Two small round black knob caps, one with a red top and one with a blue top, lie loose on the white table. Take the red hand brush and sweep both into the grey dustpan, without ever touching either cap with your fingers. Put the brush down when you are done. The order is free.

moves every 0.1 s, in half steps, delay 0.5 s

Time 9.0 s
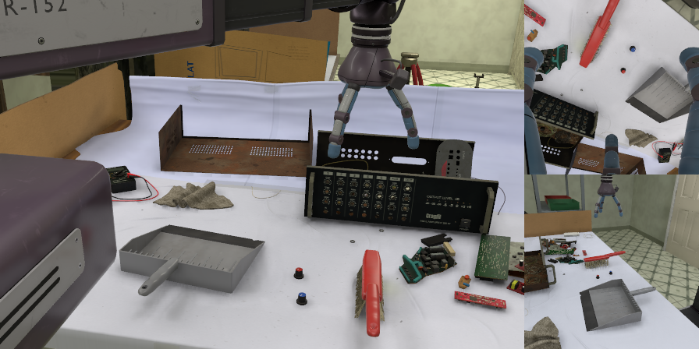C521 R539565466500600500402500517142t500418647i571541647m429541647e524504446

hold
R487500501t500506500i495497500m505497500
R464500502500502500500t500512500i490494500m510494500
R433500503t500511500i490494500m510494500
R406500504500504500500t500509499i491495499m509495499
R388500505500504500500t500506500i491495500m509495500
R378500504500506500500t500505500i490495500m510495500
R373500504500506500500t500506500i490494500m510494500
R371500504499506502500t500507500i490494500m510494500
R370500505499506502500t500508500i490494500m510494500
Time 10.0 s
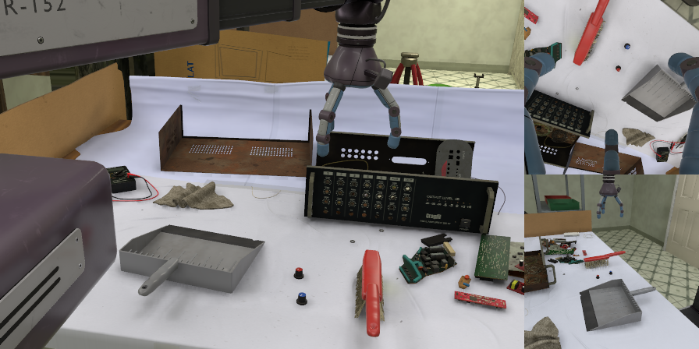C521 R530565467500600500402500519122t500431647i559534647m441534647e515504446

R372500506t500508500i491495500m509495500
R372500506502506501500t500508500i496498500m504498500
R373500504t500508500i497498500m503498500
R371500504502506501500t500509500
R371500504499506502500t500501500i493496499m507496499
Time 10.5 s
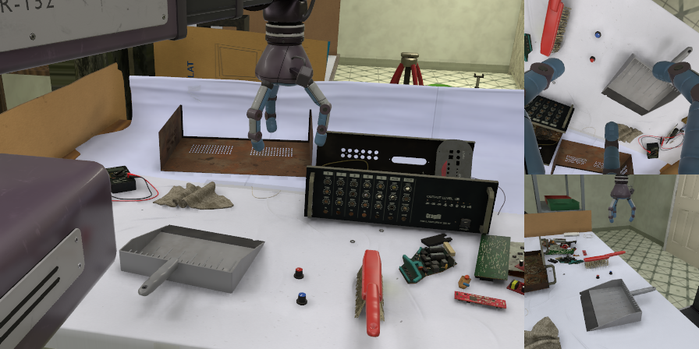C521 R498565468500600500403501524089t500442647i543525647m457525647e490504446

R375500505499506502500t500510499i482490496m518490496
R384500505499504502500t500502500i498499500m502499500
R402500504499504502500i505503501m495503501
R424500503
R453500501
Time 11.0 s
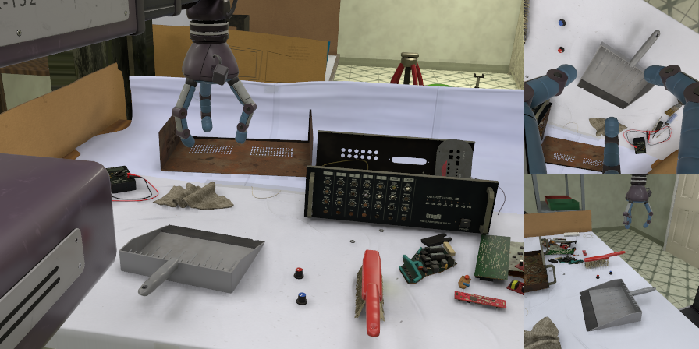C521 R469565469501600500404501528073t500452647i537521646m463521646e465504445

R478500501
hold
hold
hold
hold
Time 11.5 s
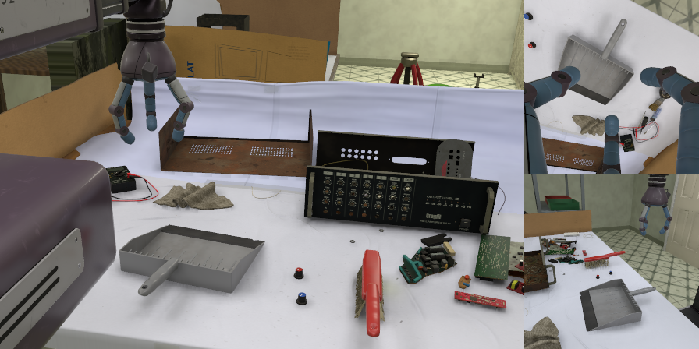C521 R451565470500600500405500530073t500455647i538522647m462522647e448504446

R502506501i501500500
R500516500e501516498
R500528500e499528497
R500538500e499540497
R500550500e499546497
R500560500e499552497
R500566500e499554497
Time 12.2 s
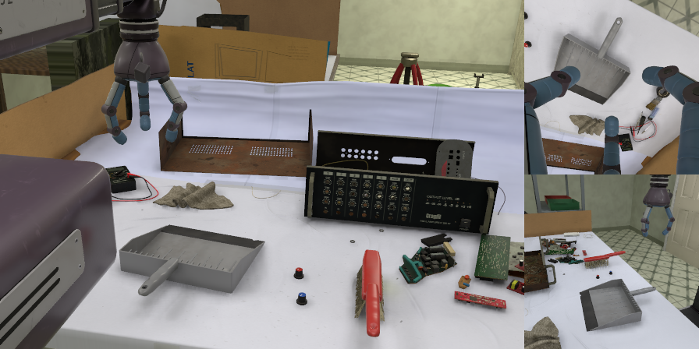C521 R450566470500600500405500530073t500455647i539522647m462522647e448505446

R500568500e499554497
R500564500e499554497
R500566500e499552497
R500566500e499552497
R500566500e501552498
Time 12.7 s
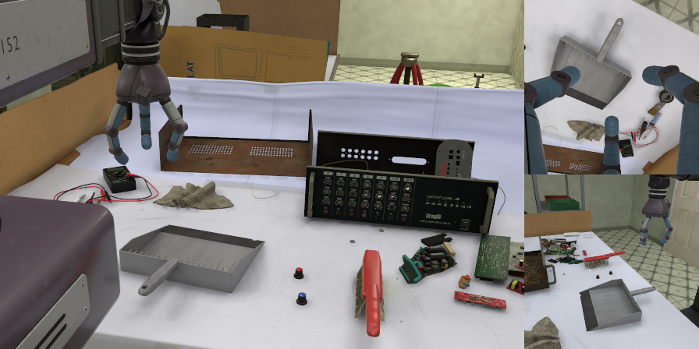C521 R450578470500600500405500530073t500455647i539522647m462522647e448515446

R500566500e501554498
R500568500e501554498
R500568500e501554498
R500566500e499554497
R500566500e501554498
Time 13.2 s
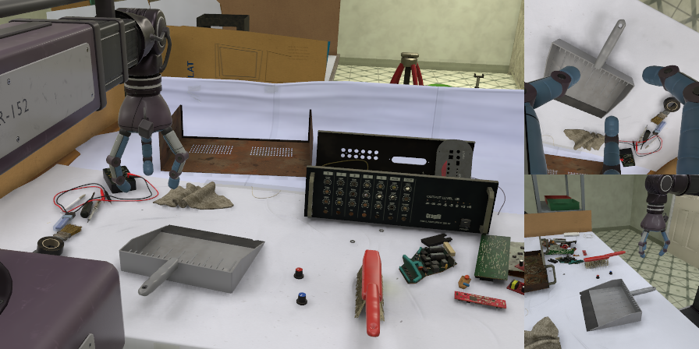C521 R450590470500600500405500530073t500455647i539522647m462522647e448528446

R500566500e501554498
R500566500e501554498
R500568500e501554498
R502566501e501554498
R502566501e501554498
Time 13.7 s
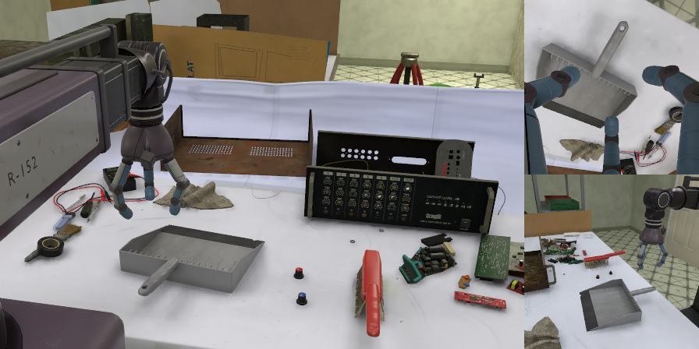C521 R450603470500600500405500530073t500455647i539522647m462522647e448540446

R500564500e499554497
R500558500e499554497
R500548500e499548497
R500534500e499534497
R500516500
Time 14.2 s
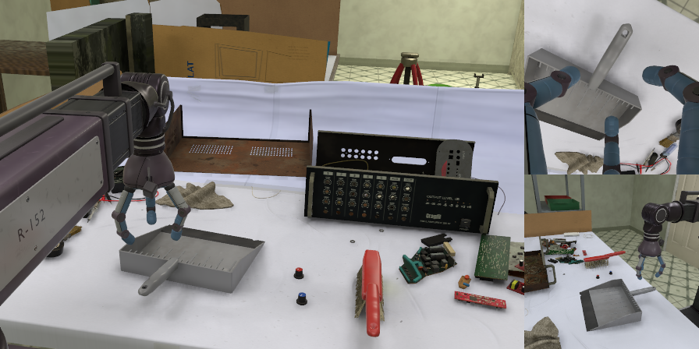C521 R450614470500600500405500530074t500455647i539522647m462522647e448553446

hold
hold
hold
hold
R500504500
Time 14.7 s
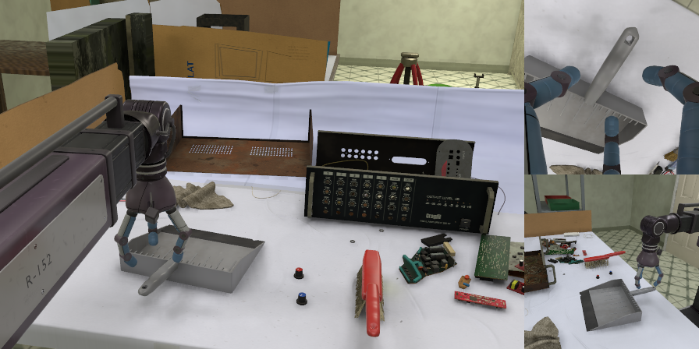C521 R450624470500600500405500530074t500455647i539522647m462522647e448562446

R500516500e499516497
R500534500e499534497
R500550500e499546497
R500558500e499554497
R500554500e499554497
R500542500e499542497
hold
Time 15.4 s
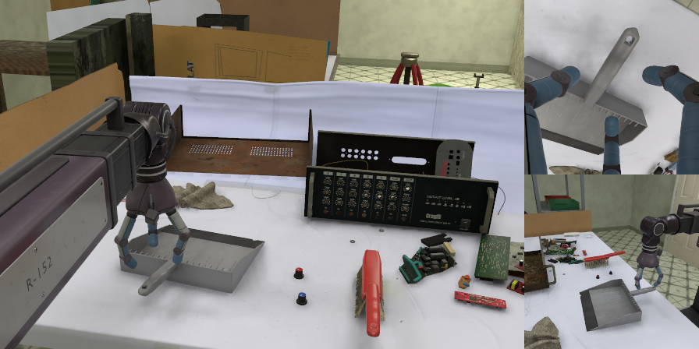C521 R450625470500600500405500530074t500455647i539522647m462522647e448564446

hold
hold
R501498498t500503500i498499500m502499500
R502500495t500506499i493496499m507496499
Rt500502500i498499500m502499500
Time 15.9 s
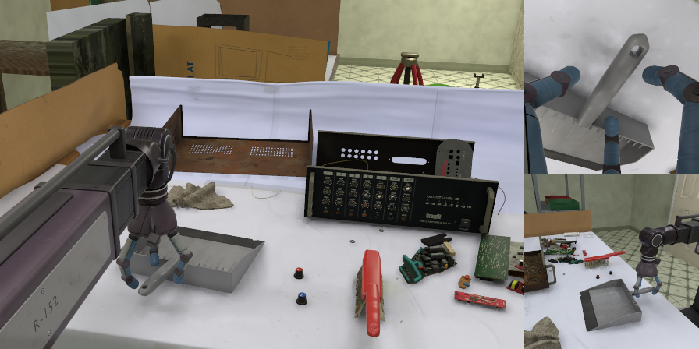C521 R450636470500600500405500530074t500455647i539522647m462522647e448575446

Rt500506500i495497500m505497500
Rt500510500i492496500m508495500
Rt500512500i490494500m510494500
Rt500512500i490494500m510494500
Rt500512500i490494500m510494500
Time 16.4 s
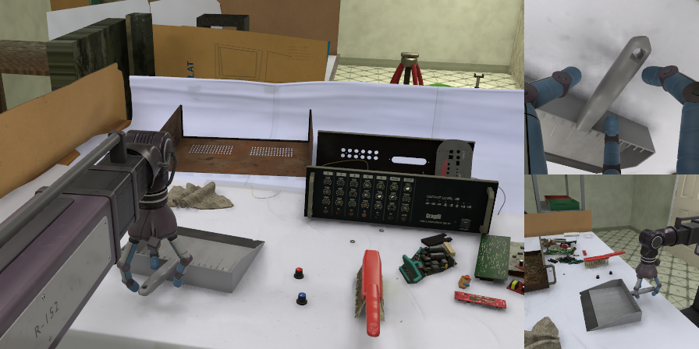C521 R450636470500600500405500530066t500459646i535520646m465520646e448575445

Rt500512500i490494500m510494500
Rt500510500i489494500m510494500
Rt500508496i490494495m510494495
Rt500517490i481487487m519487487
Rt500525484i475481479m526481478
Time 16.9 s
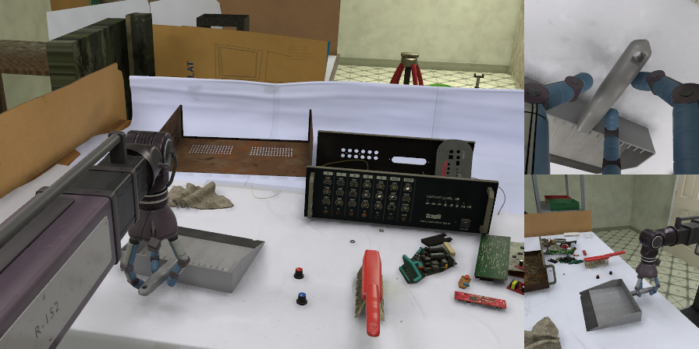C521 R450636470500600500405500530037t500474647i524513647m477513647e448575445

Rt500526485i481483484m520482483
Rt500529484i487482489m513482489
Rt500527486i489481490m510481490
Rt500527485m510480490
Rt500528485i490480489
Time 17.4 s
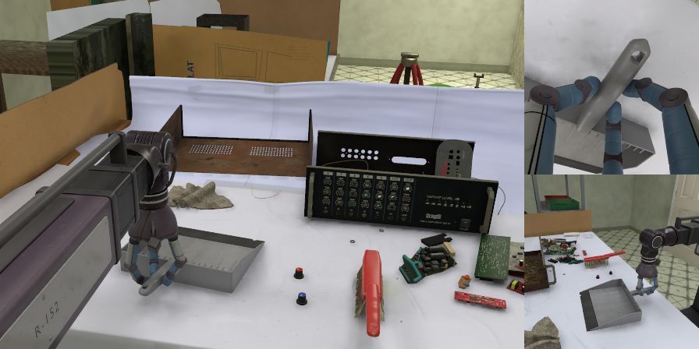C521 R450636470500600500405500530018t500478646i510511643m490511643e448575445

Ri491480489m509480489
R497500501502502501500
R489500504500508500500t500529484i492480490m507479490
R479500508500516500500
R469500510500524500500t500529483i493479490m506479490
R466500511500528500500
R465500510500528500500t500530483i494479491m504478491
R466500513500528500500
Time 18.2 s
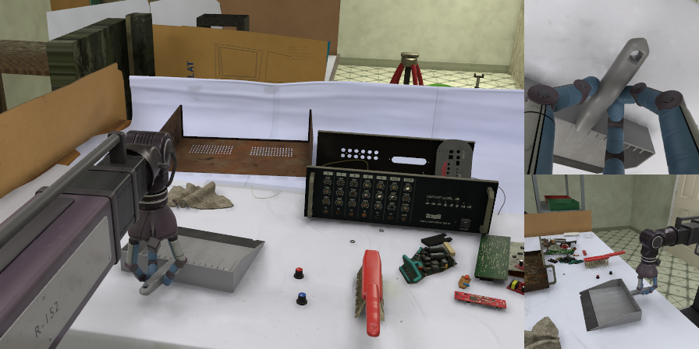C521 R450636470500600500405500531014t500478646i507509642m494509642e447575445

R466500513502528501500i495479491m502478492
R466500513502528501500
R467500509500526500500t500531482i496479491m500477492
R472500509500524500500
R482500505499516502500
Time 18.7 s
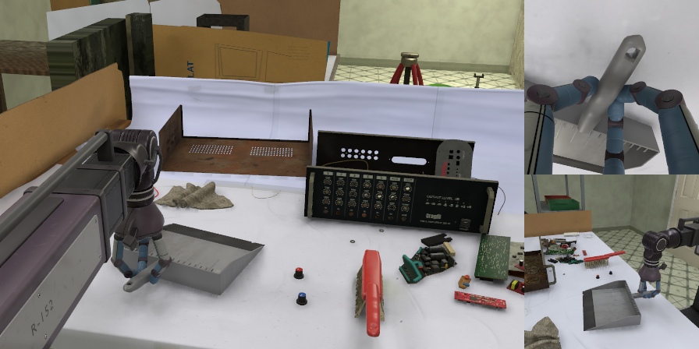C521 R442636473500600500414501551014t500477646i508508642m495509642e441575448

hold
hold
R500500500
hold
Rt500525487i495486494m502485495
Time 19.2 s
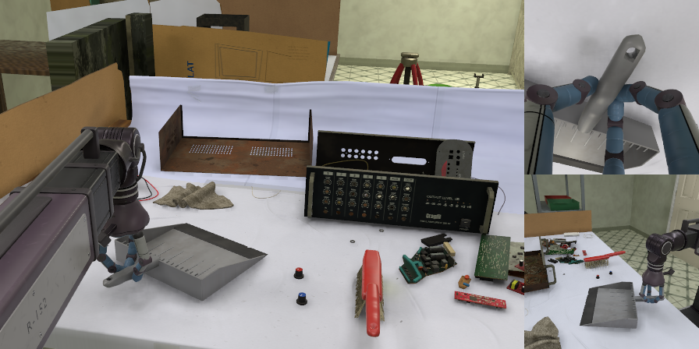C521 R436636475500600500424500565014t500477646i508508642m494509642e435575450

Rt500509497i498495499m501496499
Rt500499500i501500500m499500500
Rt500499500i501500500m499500500
Rt500499500i502500500m498500500
Rt500499500i502501500m497501500
Rt500495499i508504501m491503501
Rt500488499i519508502m479508503
Rt500490500i517507503m479507504
Rt500496500m486504503
Rt500502500
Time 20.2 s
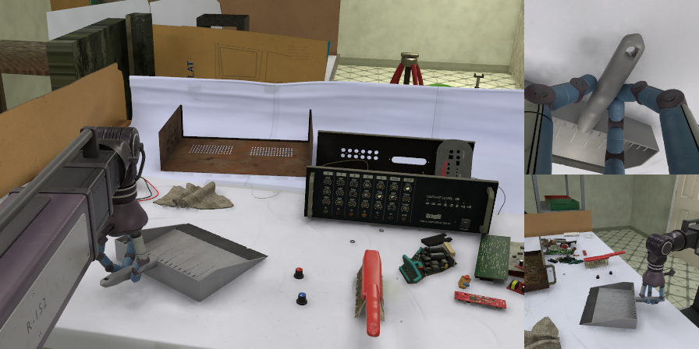C521 R436636475500600500424500566019t500474647i510509643m493510642e436575450

Ri502500501
Rm499500500
Ri501500500
hold
hold
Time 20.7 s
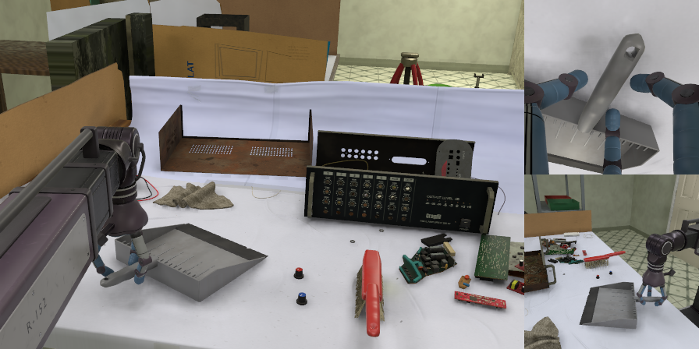C521 R436636475500600500425500566051t500465647i528517646m472517646e436575450

R500496500
R500482500e498482499
R500464500e498464499
R500448500e498452499
R500442500e498446499
R500446500e498446499
R500458500e498458499
R500476500
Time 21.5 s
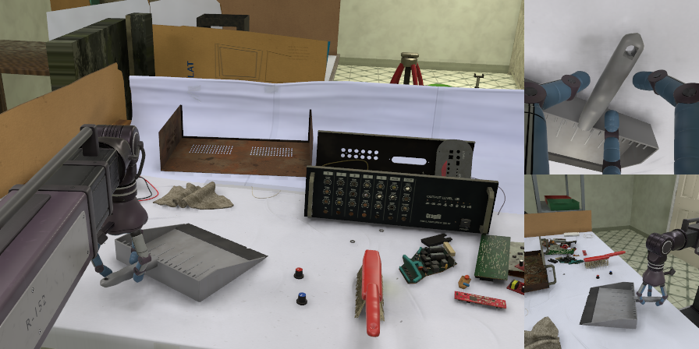C521 R436633475500600500425500566052t500466647i529517646m471517646e436572450

hold
hold
R504502500t500499500i501500500m499500500
R522500499500498500500t500494500i506503500m494503500
R547500497500494500500t500489500i510506500m490506500
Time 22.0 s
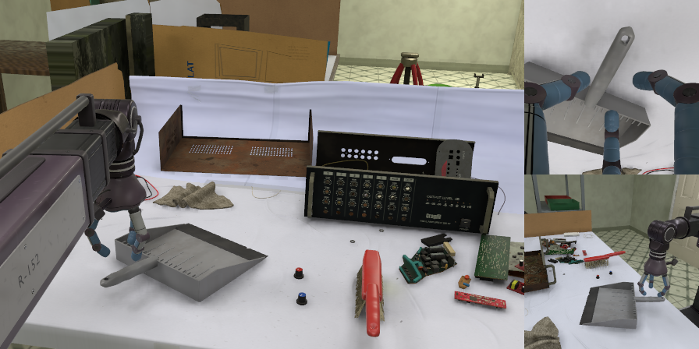C521 R435623475500600500425500566052t500466647i529517646m471517646e436561450

R579500496500488500500i509505500
R601500495500486500500
R617500493501484498500m498501500
R624500492501482498500
R628500494501482498500
R630500495500482500500
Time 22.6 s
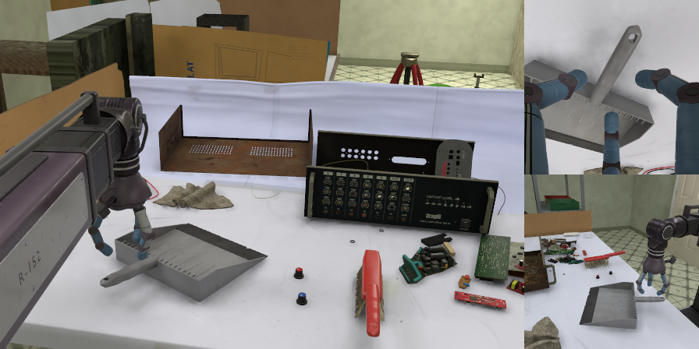C521 R441623475500600500423500564067t500458647i535520646m465520646e442561450

R630500495500482500500
R629500492500482500500
R629500492499482497500
R628500494499482497500
R628500494499482497500
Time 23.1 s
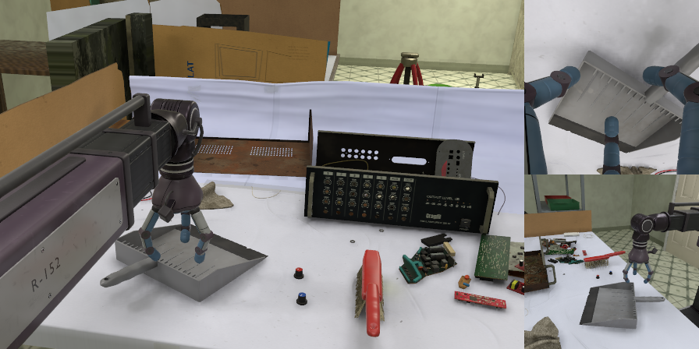C521 R470623473500600500415499552074t500455647i539522646m461522646e465562448

R628500494500484500500
R629500492501484498500
R629500492501482498500
R628500494501482498500
R628500494500482500500
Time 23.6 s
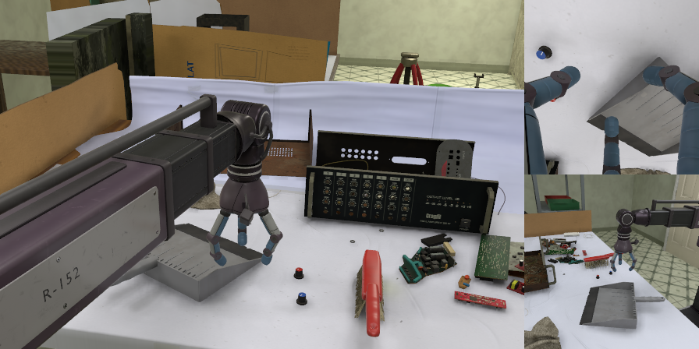C521 R497623471500600500409500540074t500455647i539522646m461522646e489562448

R622500496500484500500
R613500493498484499500
R590500494499488497500
R566500495501492498500
R536500498501496498500
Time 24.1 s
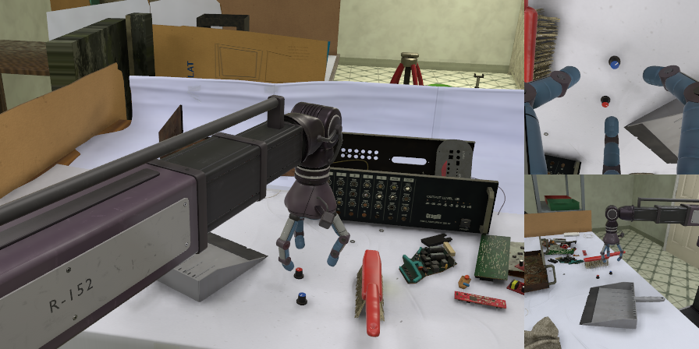C521 R526623469500600500404500528074t500455647i539522646m461522646e515562448

R515500500
hold
R500500500500500500500
hold
hold
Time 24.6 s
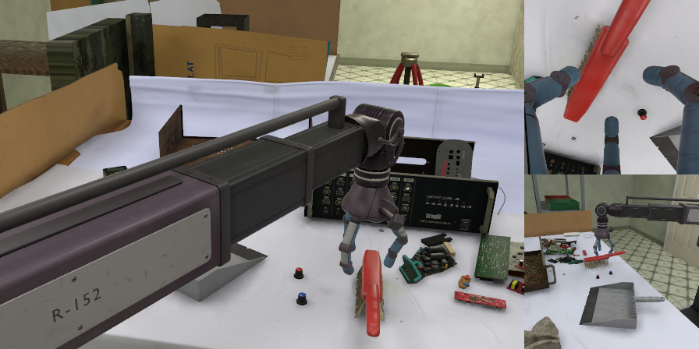C521 R548623468500600500402500518074t500455647i539522646m461522646e532562448

R500510500e500510500
R500526500e500526500
R500544500e500542500
R500554500e500552500
R500550500e500550500
R500538500e500538500
hold
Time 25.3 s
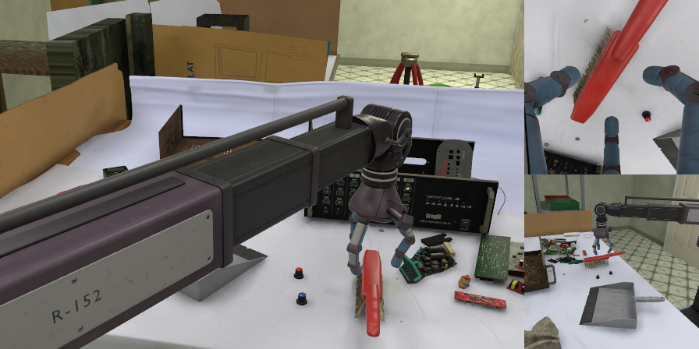C521 R549624468500600500402500517074t500455647i539522646m461522646e533563448

hold
hold
hold
hold
hold
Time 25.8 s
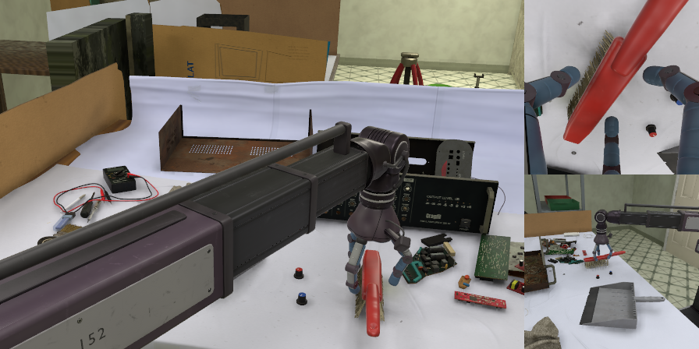C521 R549634468500600500402500517074t500455647i539522646m461522646e533573448

R498500499t500504500i495497500m505497500
Rt500502500i498499500m502499500
Rt500507500i494497500m506497500
Rt500511500i491495500m509495500
Rt500512500i490494500m510494500
Rt500512500i490494500m510494500
Rt500503500i490494500m510494500
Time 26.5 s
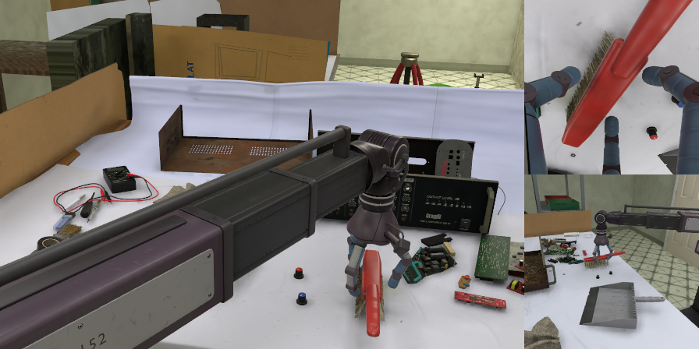C521 R548634468500600500402500517069t500457647i536521646m464521646e532573448

Rm501499500
Rt500508497i495495497m506495497
Rt500515495i491493495m510492495
Rt500519493i487490492m515489492
Ri488489493m513489493
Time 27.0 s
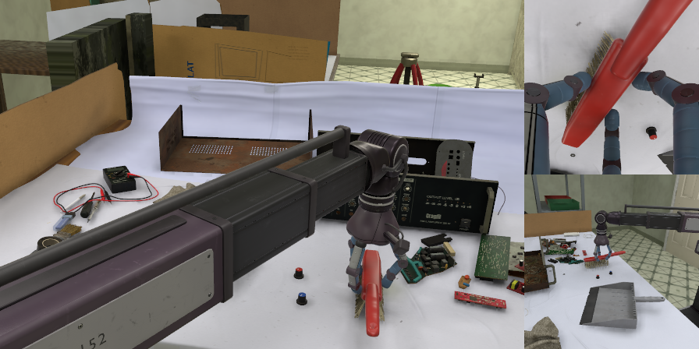C521 R548634468500600500402500517045t500467648i525516647m475516647e532573448

Rt500519493i489488494m511488494
Rt500517495i493488496m508488496
Rt500518494i493487496m507487496
hold
R500498500
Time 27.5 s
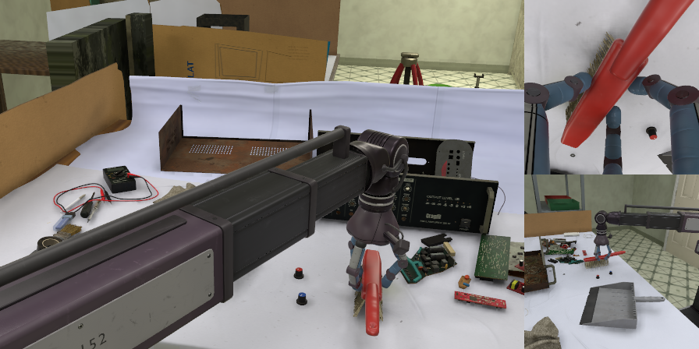C521 R548634468500600500402500517038t500468647i520515644m481515645e532573448

R500488500i494487495m506486495e500490500
R500474500e500474500
R500460500e500460500
R500456500i488491494m512491494e500458500
R500466500e500468500
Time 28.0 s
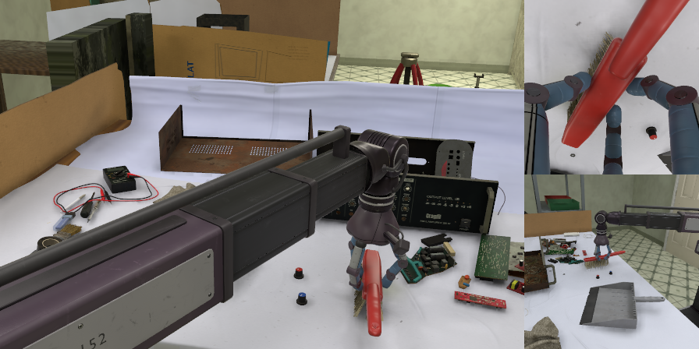C521 R548634468500600500402500517038t500468647i520514645m481514645e532573448

hold
hold
Ri493489496m508489495
hold
hold
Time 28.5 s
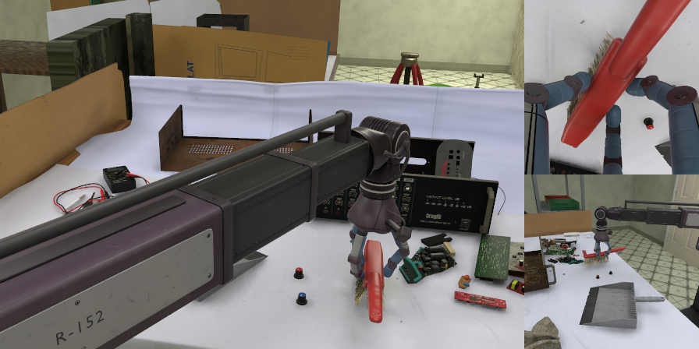C521 R548627468500600500402500517036t500468647i517514644m482515645e532565448

R486498498502520501500
R472498494501542503500
R459498493502558505500
R456500491502564505500
R454500490505566504500
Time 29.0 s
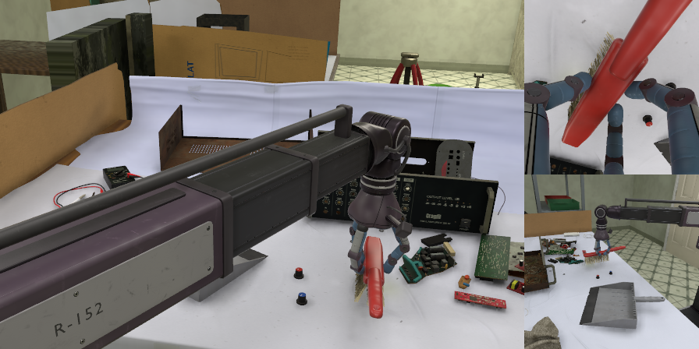C521 R548626468500600500402500517034t500468647i516515644m484515644e532565448

R454500490505568504500
R455500488505568504500
R455500488503568503500
R453500488504566502500
R450498489505566502500
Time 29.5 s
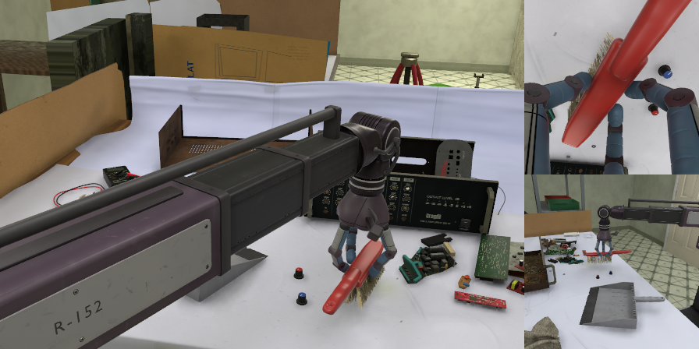C521 R539626466497600503420496560034t500468647i516515644m484515644e526565445

R451498487506566501500
R449498486506568501500i492490495m508490495
R449498486506568501500
R449498486506568501500
R449498486504566500500
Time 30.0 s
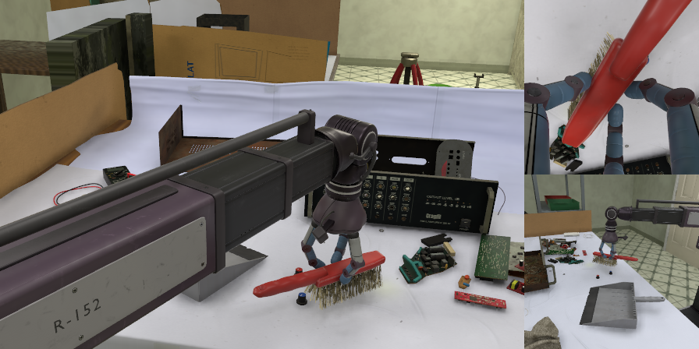C521 R528626464498600508461492592034t500468647i516515644m484515644e516565439

R449498486504566500500
R450498489505562498500
R458498490505554498500
R472498494503534499500
hold
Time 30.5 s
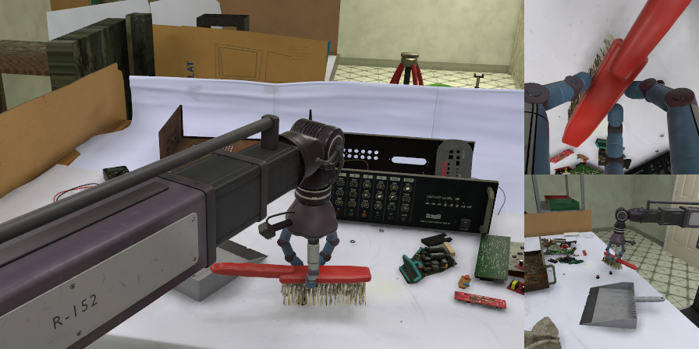C521 R518626461503599512507488599034t500468647i516515644m484515644e503565433

hold
hold
R500500500
R500510500e500512500
R500526500e498528499
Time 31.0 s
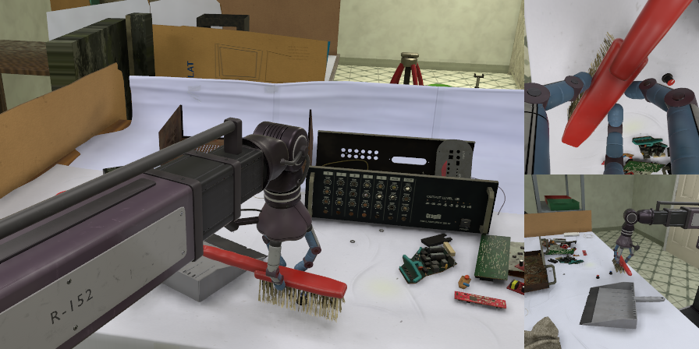C521 R510626459509599513541485590034t500468647i516515644m484515644e493565430

R500542500e498542499
R500544500e498546499
R500534500e498536499
Re498518499
hold
hold
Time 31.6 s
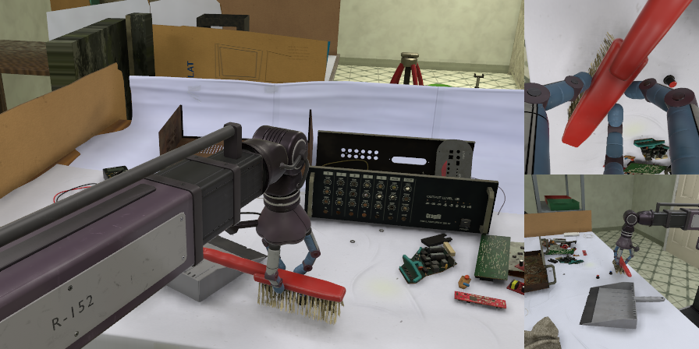C521 R510630459508599513541485590034t500468647i516515644m484515644e493568430

hold
hold
R506500516503500499500
R514498537504498500500
R525498557504494500500
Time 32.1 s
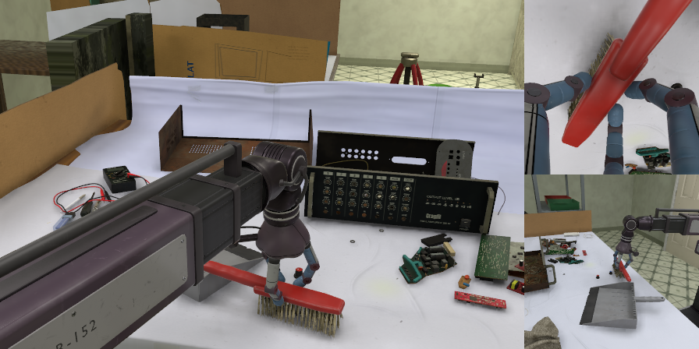C521 R510634459508599513541485590034t500468647i516515644m484515644e493573430

R532498569502488501500
R538500576502478501500
R539500579500470500500
R537500578500460500500
R531500577500454500500
R526500579502448501500
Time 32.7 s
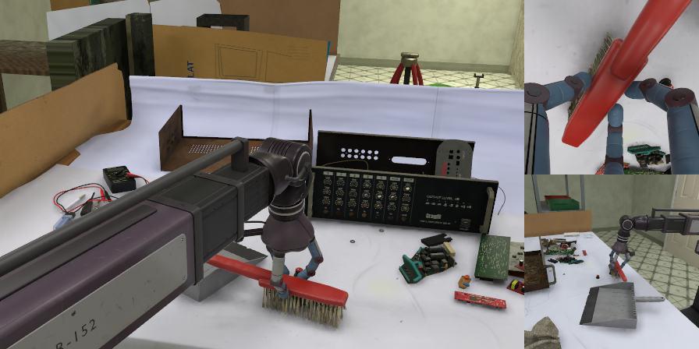C521 R514633468508598515538483591034t500468647i516515644m484515644e497573437

R520500582500446500500
R513500583500442500500
R506500584501442498500
R495500583502444501500
R485500583502446501500
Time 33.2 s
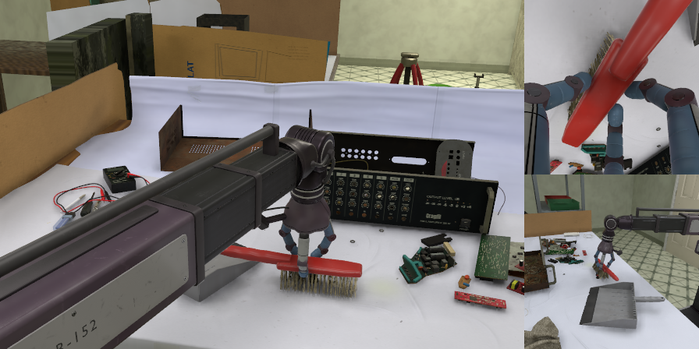C521 R522633488502598517504483598034t500468647i516515644m484515644e508573454

R475500581500454500500
R466500577500462500500
R455500572500476500500
R447498564
R437498557500504500500
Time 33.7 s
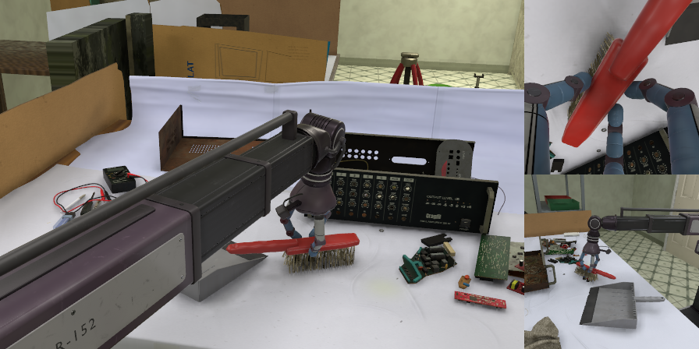C521 R522633507494598517461482591034t500468647i516515644m484515644e514573473

R432500553500516500500
R429500551500524500500
R432500549500522500500
R443498544502500501500
R459498538502474501500
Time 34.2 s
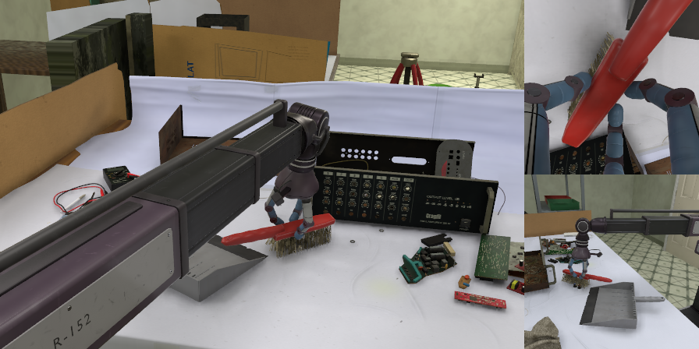C521 R512633521492598515450483585034t500468647i516515644m484515644e507573489

R478498530500452500500
R488498521500444500500
R493500515500442500500
R498500510500442500500
R500500511500440500500
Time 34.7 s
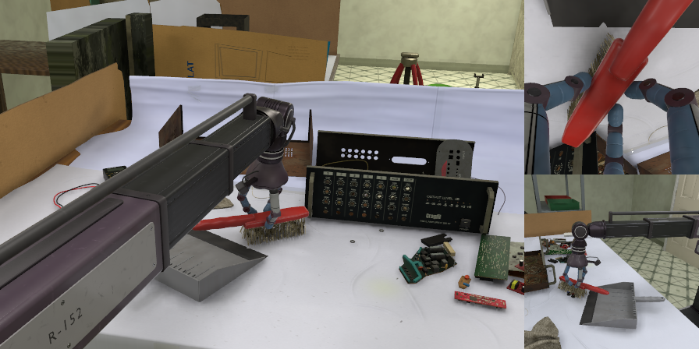C521 R499633532493598516454482587034t500468647i516515644m484515644e495573498

R501498512500440500500
R501498512500442500500
R500498511500442500500
R500500511500442500500
R499500513500440500500
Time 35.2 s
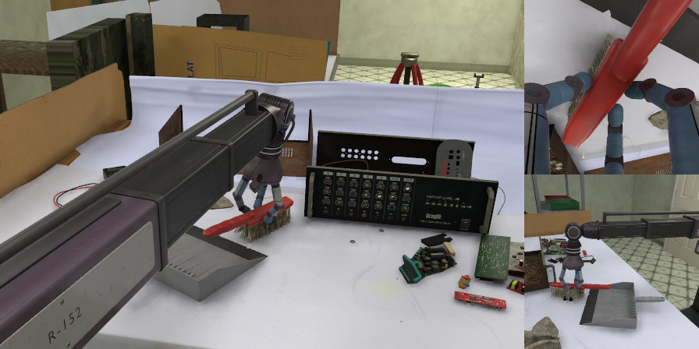C521 R497634536486598511418482555034t500468647i516515644m484515644e497573505

R497500512500442500500
R496500514500442500500
R494500513500442500500
R492500512500440500500
R489500510500440500500
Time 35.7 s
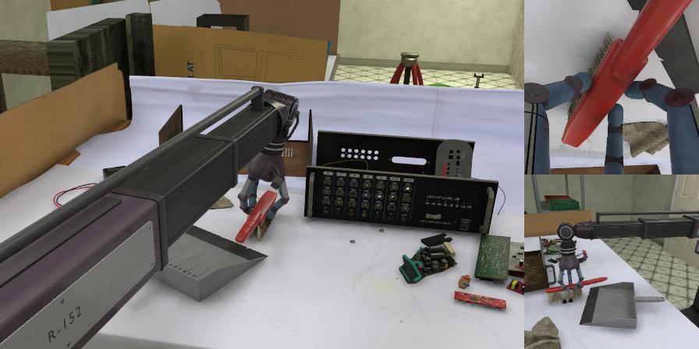C521 R497633538483598503402482512034t500468647i516515644m484515644e499573512

R487500510500442500500
R484500506500442500500
R480500504500442500500
R475500497500442500500
R468500492502444501500
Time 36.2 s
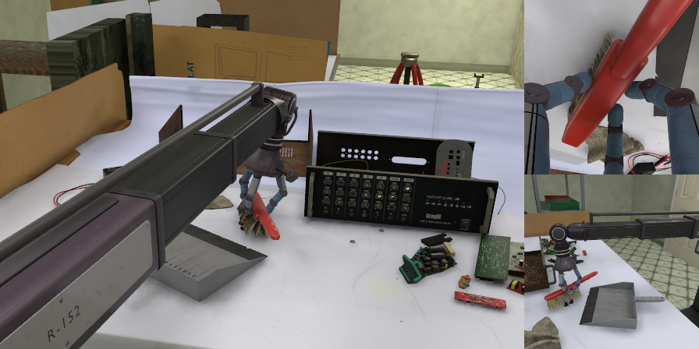C521 R495633541483598495407482467034t500468647i516515644m484515644e498573519

R464500482502452501500
R466500474500464500500
R477500479500480500500
hold
R498500499
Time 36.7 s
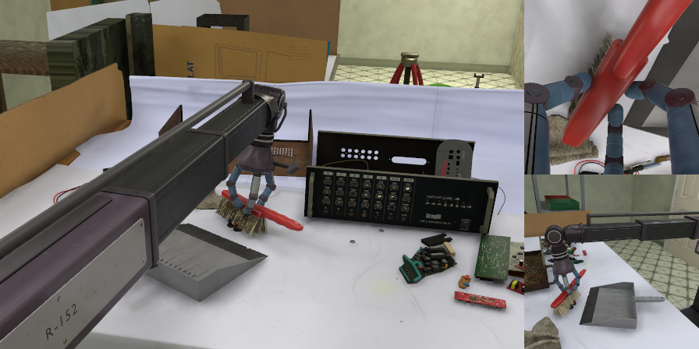C521 R490633541486598489428482433034t500468647i516515644m484515644e492573524

hold
hold
R493500490
R488500482503500499500
R483500475
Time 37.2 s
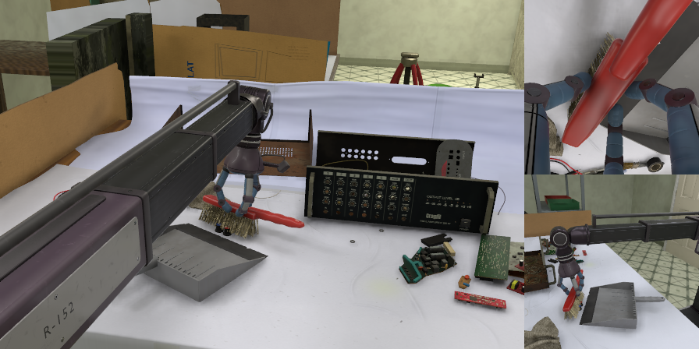C521 R486633537488598487440482422034t500468647i516515644m484515644e487573521

R484500477502500501500
R489496484492500507500
R495492491484500512500
R499488497477500516500
R497486497480500515500
R496486494483500514500
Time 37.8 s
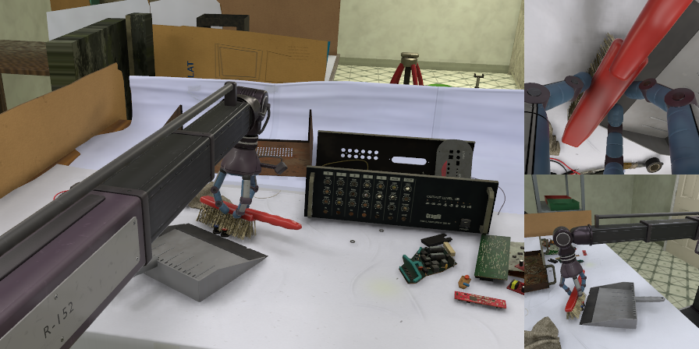C521 R483633534489599488440484422034t500468647i516515644m484515644e484573517

R493486490486500511500
R494488493487500510500
R497492497490498508500
R508494510
R518498523497500501500
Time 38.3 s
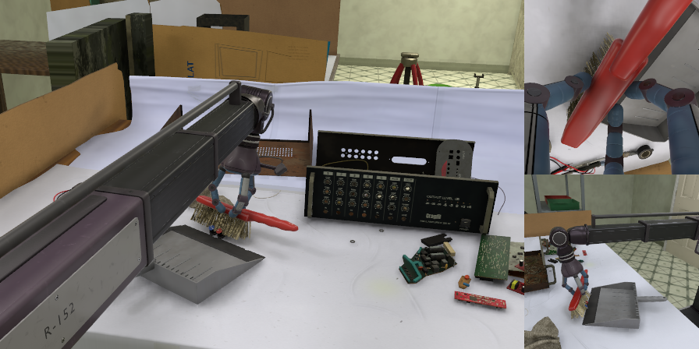C521 R482631532479595477442469425034t500468647i516515644m484515644e489573523

R521504531504500495500
R519512526513500490500
R506518507523500484500
R491520485529500480500
R477514468523500484500
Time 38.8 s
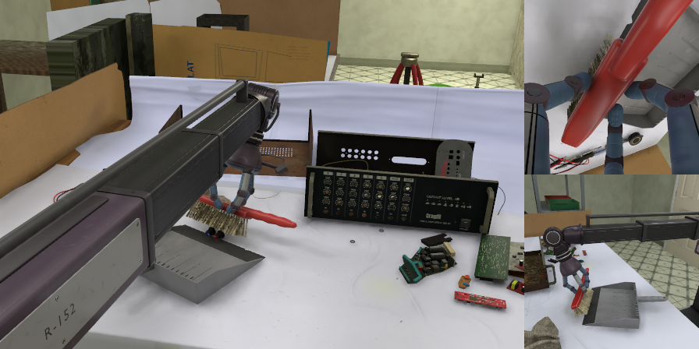C521 R482629532474591469445459427034t500468647i516515644m484515644e492573528

R470506460
R468500459500500500500
R470496460494500504500
R480496471
hold
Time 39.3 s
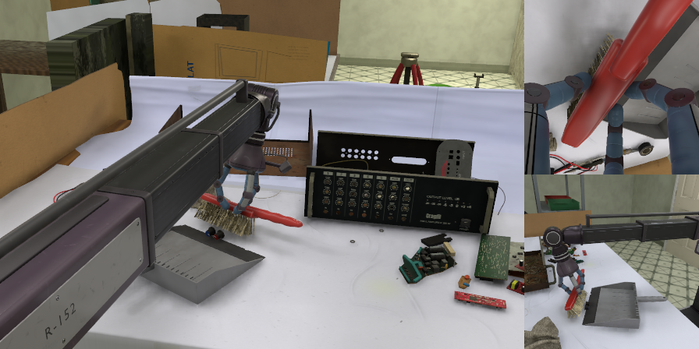C521 R484632534483597481442475423034t500468647i516515644m484515644e486573520

hold
hold
R493498492497498503500
R485496480494498504500
R478494470494498504500
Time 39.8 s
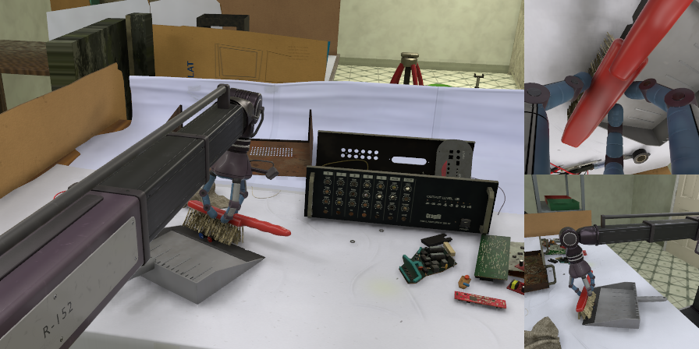C521 R478632526483597482441475423034t500468647i516515644m484515644e482573513

R474496464494498504500
R465496451
R456498441
R451498432
R455500438i493489495
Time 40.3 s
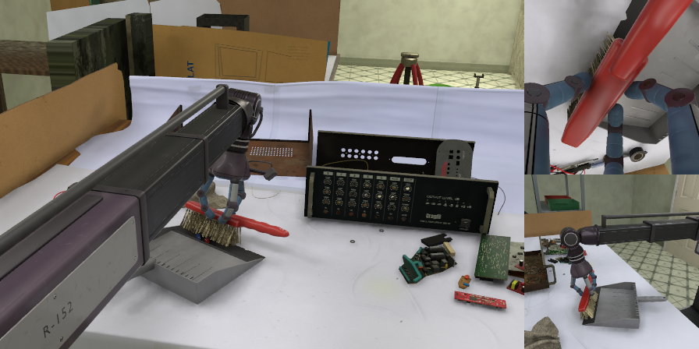C521 R476632524482596479443473423034t500468647i516515644m484515644e480573512

R470500458
hold
hold
hold
hold
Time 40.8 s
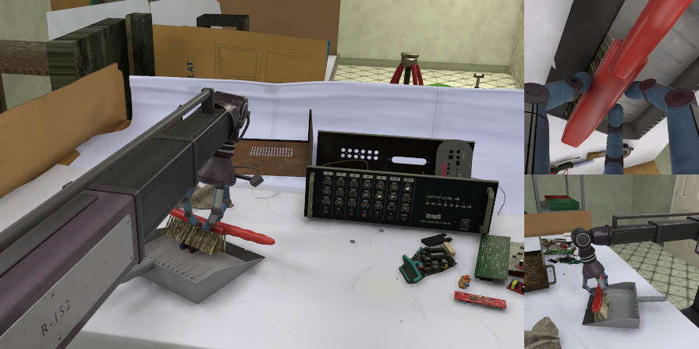C521 R466631511481595477444470423034t500468647i516515644m484515644e472573500

hold
R500490500e502492501
R500472500e502476501
R500454500e502456501
R500446500e502448501
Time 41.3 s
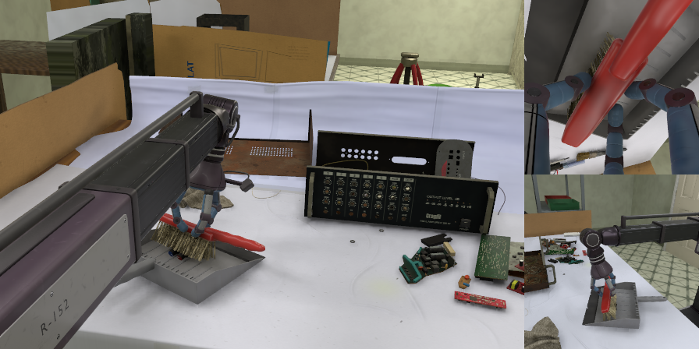C521 R464631508481595477444470423034t500468647i516515644m484515644e471573498

R500450500e502452501
R500462500e502464501
Re500484500
hold
hold
hold
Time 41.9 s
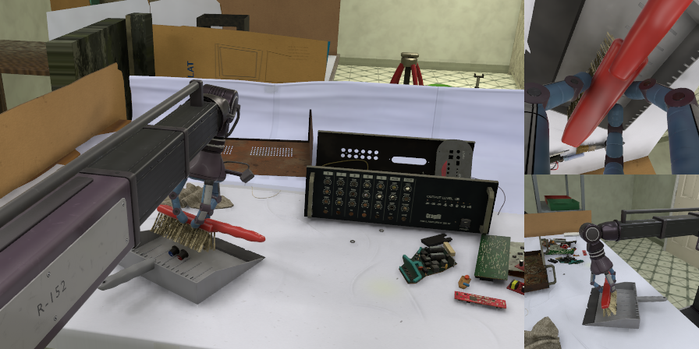C521 R464623508481595477444470423034t500468647i516515644m484515644e471564498

hold
R517502490503508499500
R540502479503514497500
R568504465506524496500
R588504456507532494500
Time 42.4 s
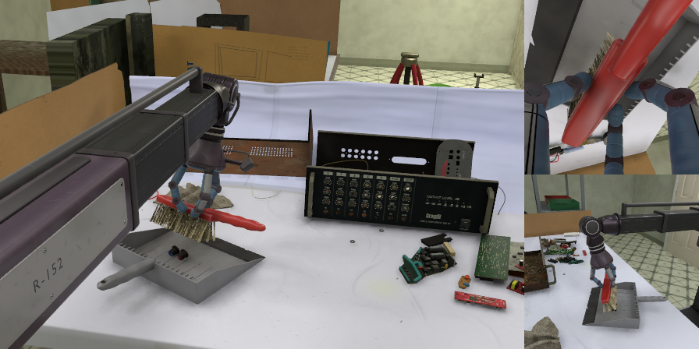C521 R464620508481595477444470423034t500468647i516515644m484515644e471562498

R600506448508538493500
R606506445509540491500
R609506444507540490500
R610506444508540488500
R610506446508540488500
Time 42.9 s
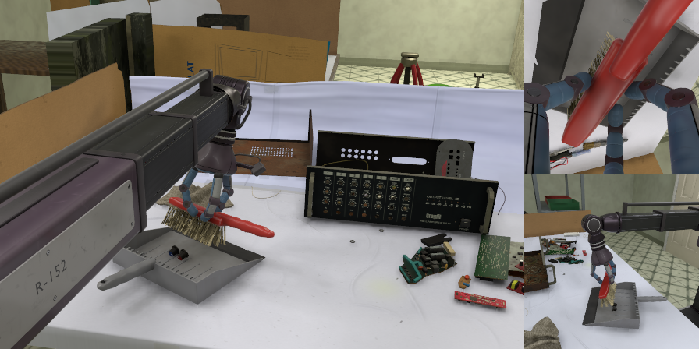C521 R476621502480597484431474432034t500468647i516515644m484515644e480562490

R608504445506540487500
R607504447505542489500
R607502447503542488500
R606502449503542488500
R605502451502540486500
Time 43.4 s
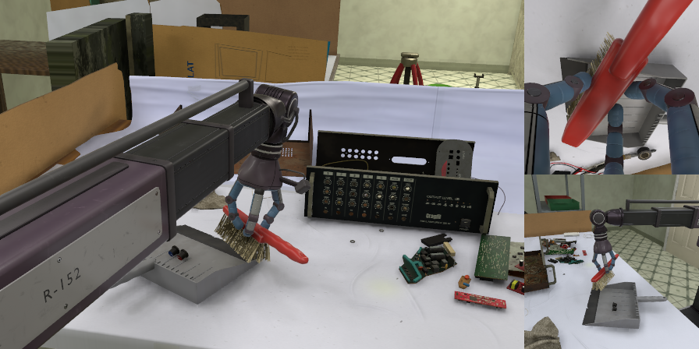C521 R501622490485599495412484456034t500468647i516515644m484515644e498562472

R605502451502540486500
R605502453502540486500
R599500455501538487500
R591500459499534488500
R571500468500528491500
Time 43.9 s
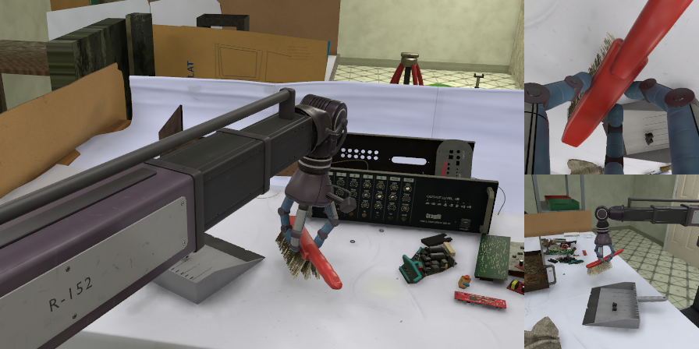C521 R523623479492600501402493484034t500468647i516515644m484515644e515562457

R554500478499522493500
R530500487
hold
hold
hold
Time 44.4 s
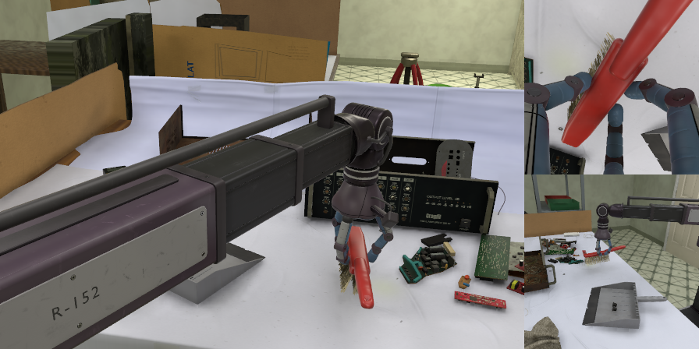C521 R545623469502600502401502512034t500468647i516515644m484515644e528562448

hold
R500510500e497512501
R500528500e498528499
R500546500e500544500
R500554500e500552500
R500552500e498552499
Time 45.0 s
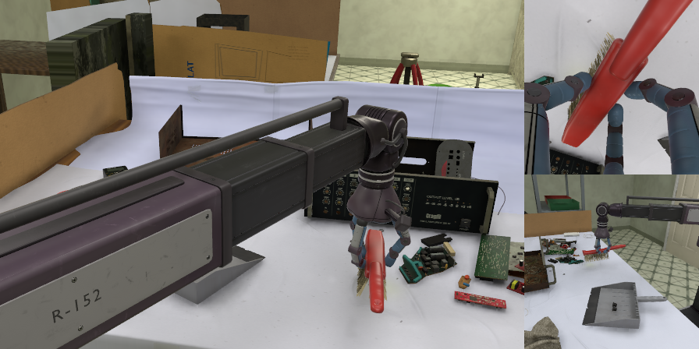C521 R549623468504600502402503517034t500468647i516515644m484515644e531562447

R500538500e498540499
Re498522499
Ri494488495m507490495
hold
R500500500
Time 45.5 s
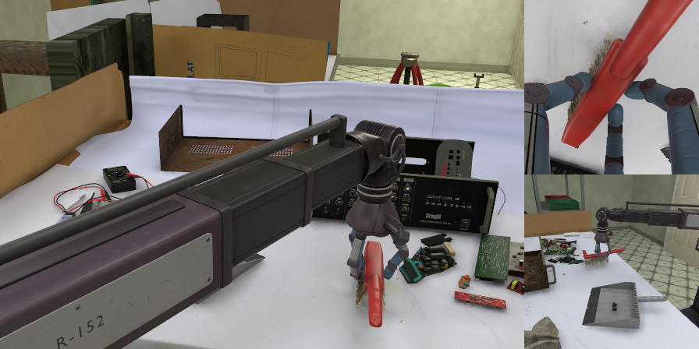C521 R549633468504600502402503517034t500468647i516515644m484515644e531571447

hold
hold
R500502500t500512496i495494497m505494497
Rt500503499i499498499m501498499
Rt500499500i501500500m499500500
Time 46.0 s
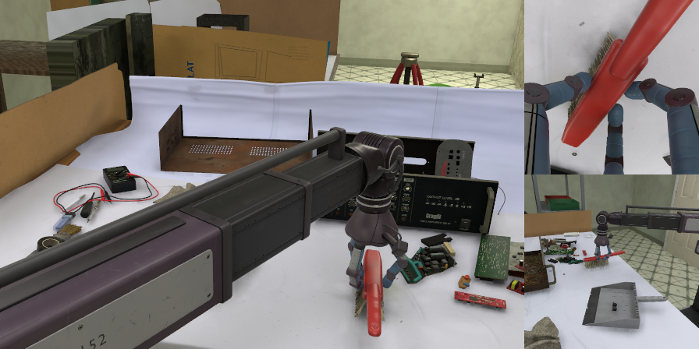C521 R549634468504600502402503517034t500468647i516515644m484515644e531573447

Rt500498500i502500500m499500500
R500500500t500498500i502501500m498501500
Rt500498500i503501501m497501501
Rt500495500i510503502m490504502
Rt500497499i511502502m489502502
Rt500500499i510501502m490501502
Ri507500501m494500501
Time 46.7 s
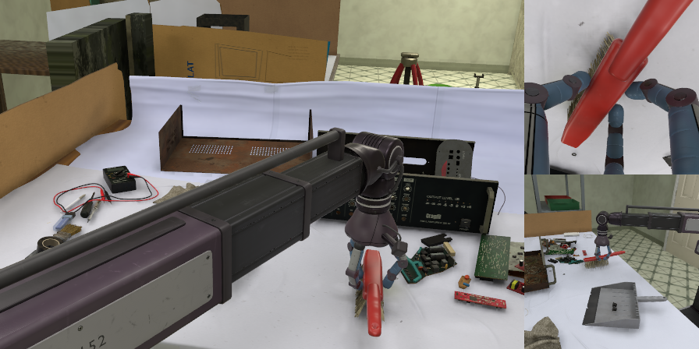C521 R549635468504600502402504517037t500466647i516516643m484516644e530573447

Rt500502500i504500501m496500501
hold
hold
Ri501500500
Rt500496500i504502500m496502500
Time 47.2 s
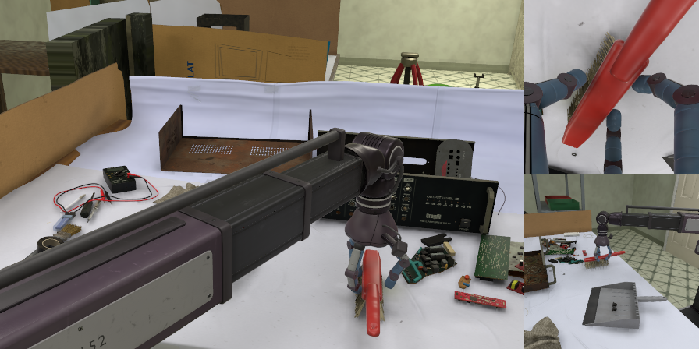C521 R549635468504600502402503517053t500462646i528518646m472518646e530573447

Rt500491500i509504500m491504500
Ri508504500m492504500
hold
hold
hold
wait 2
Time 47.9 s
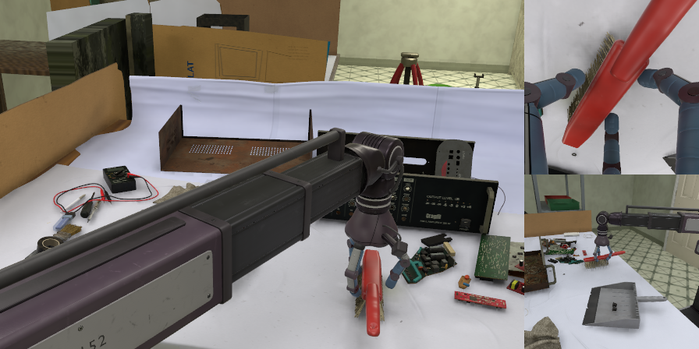C521 R549635468504600502402503517069t500457647i537521646m463521647e530573447

R500498500
R500488500e500488500
R500474500e500474500
R500456500e500460500
R500442500e498450499
R500432500e498446499
R500434500e498446499
R500434500e498446499
R500434500e500448500
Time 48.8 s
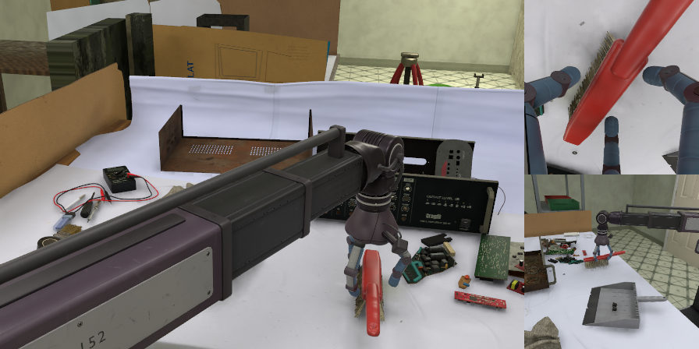C521 R549631468504600502402503517074t500455646i539522646m461522647e530569447

R500434500e500448500
R500436500e500448500
R500444500e500448500
R500460500e500460500
hold
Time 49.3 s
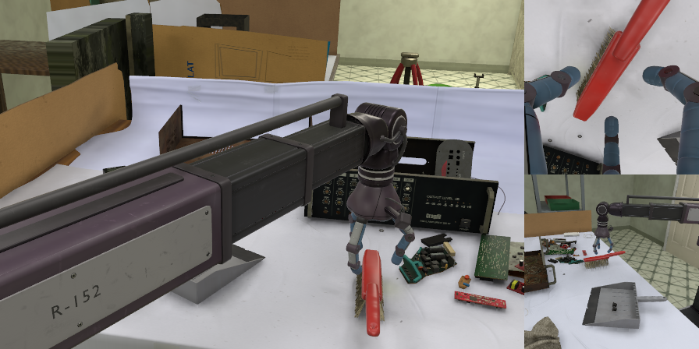C521 R549620468504600502402504517074t500455646i539522646m461522647e530557447

hold
hold
hold
hold
hold
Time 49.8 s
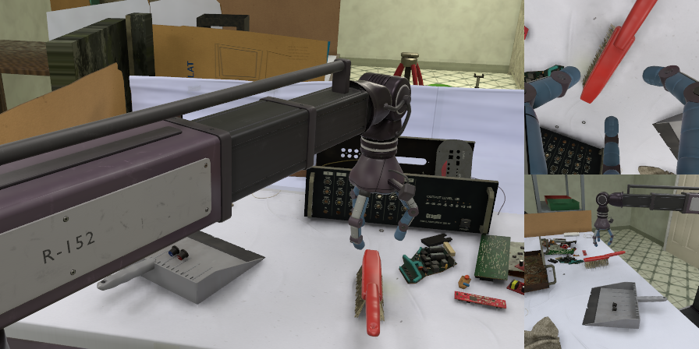C521 R549608468504600502402503517074t500455646i539522646m461522647e530547447

hold
hold
hold
hold
hold
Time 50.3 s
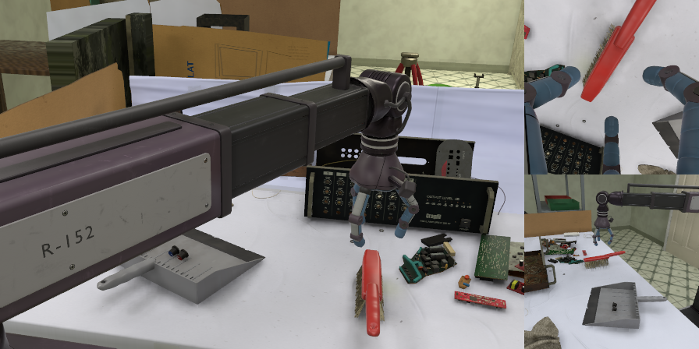C521 R549608468504600502402503517074t500455646i539522646m461522647e530547447

hold
hold
hold
hold
hold
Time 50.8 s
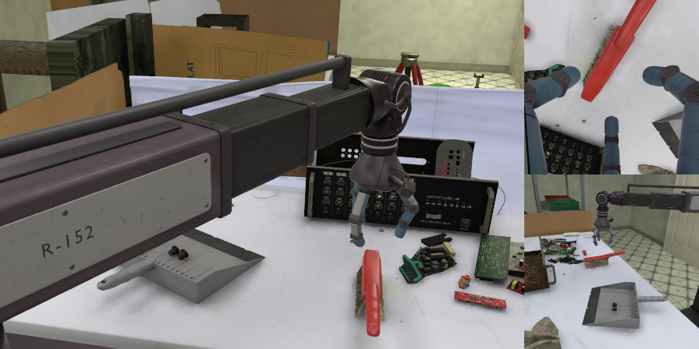C521 R549608468504600502402503517074t500455646i539522646m461522647e530547447

done
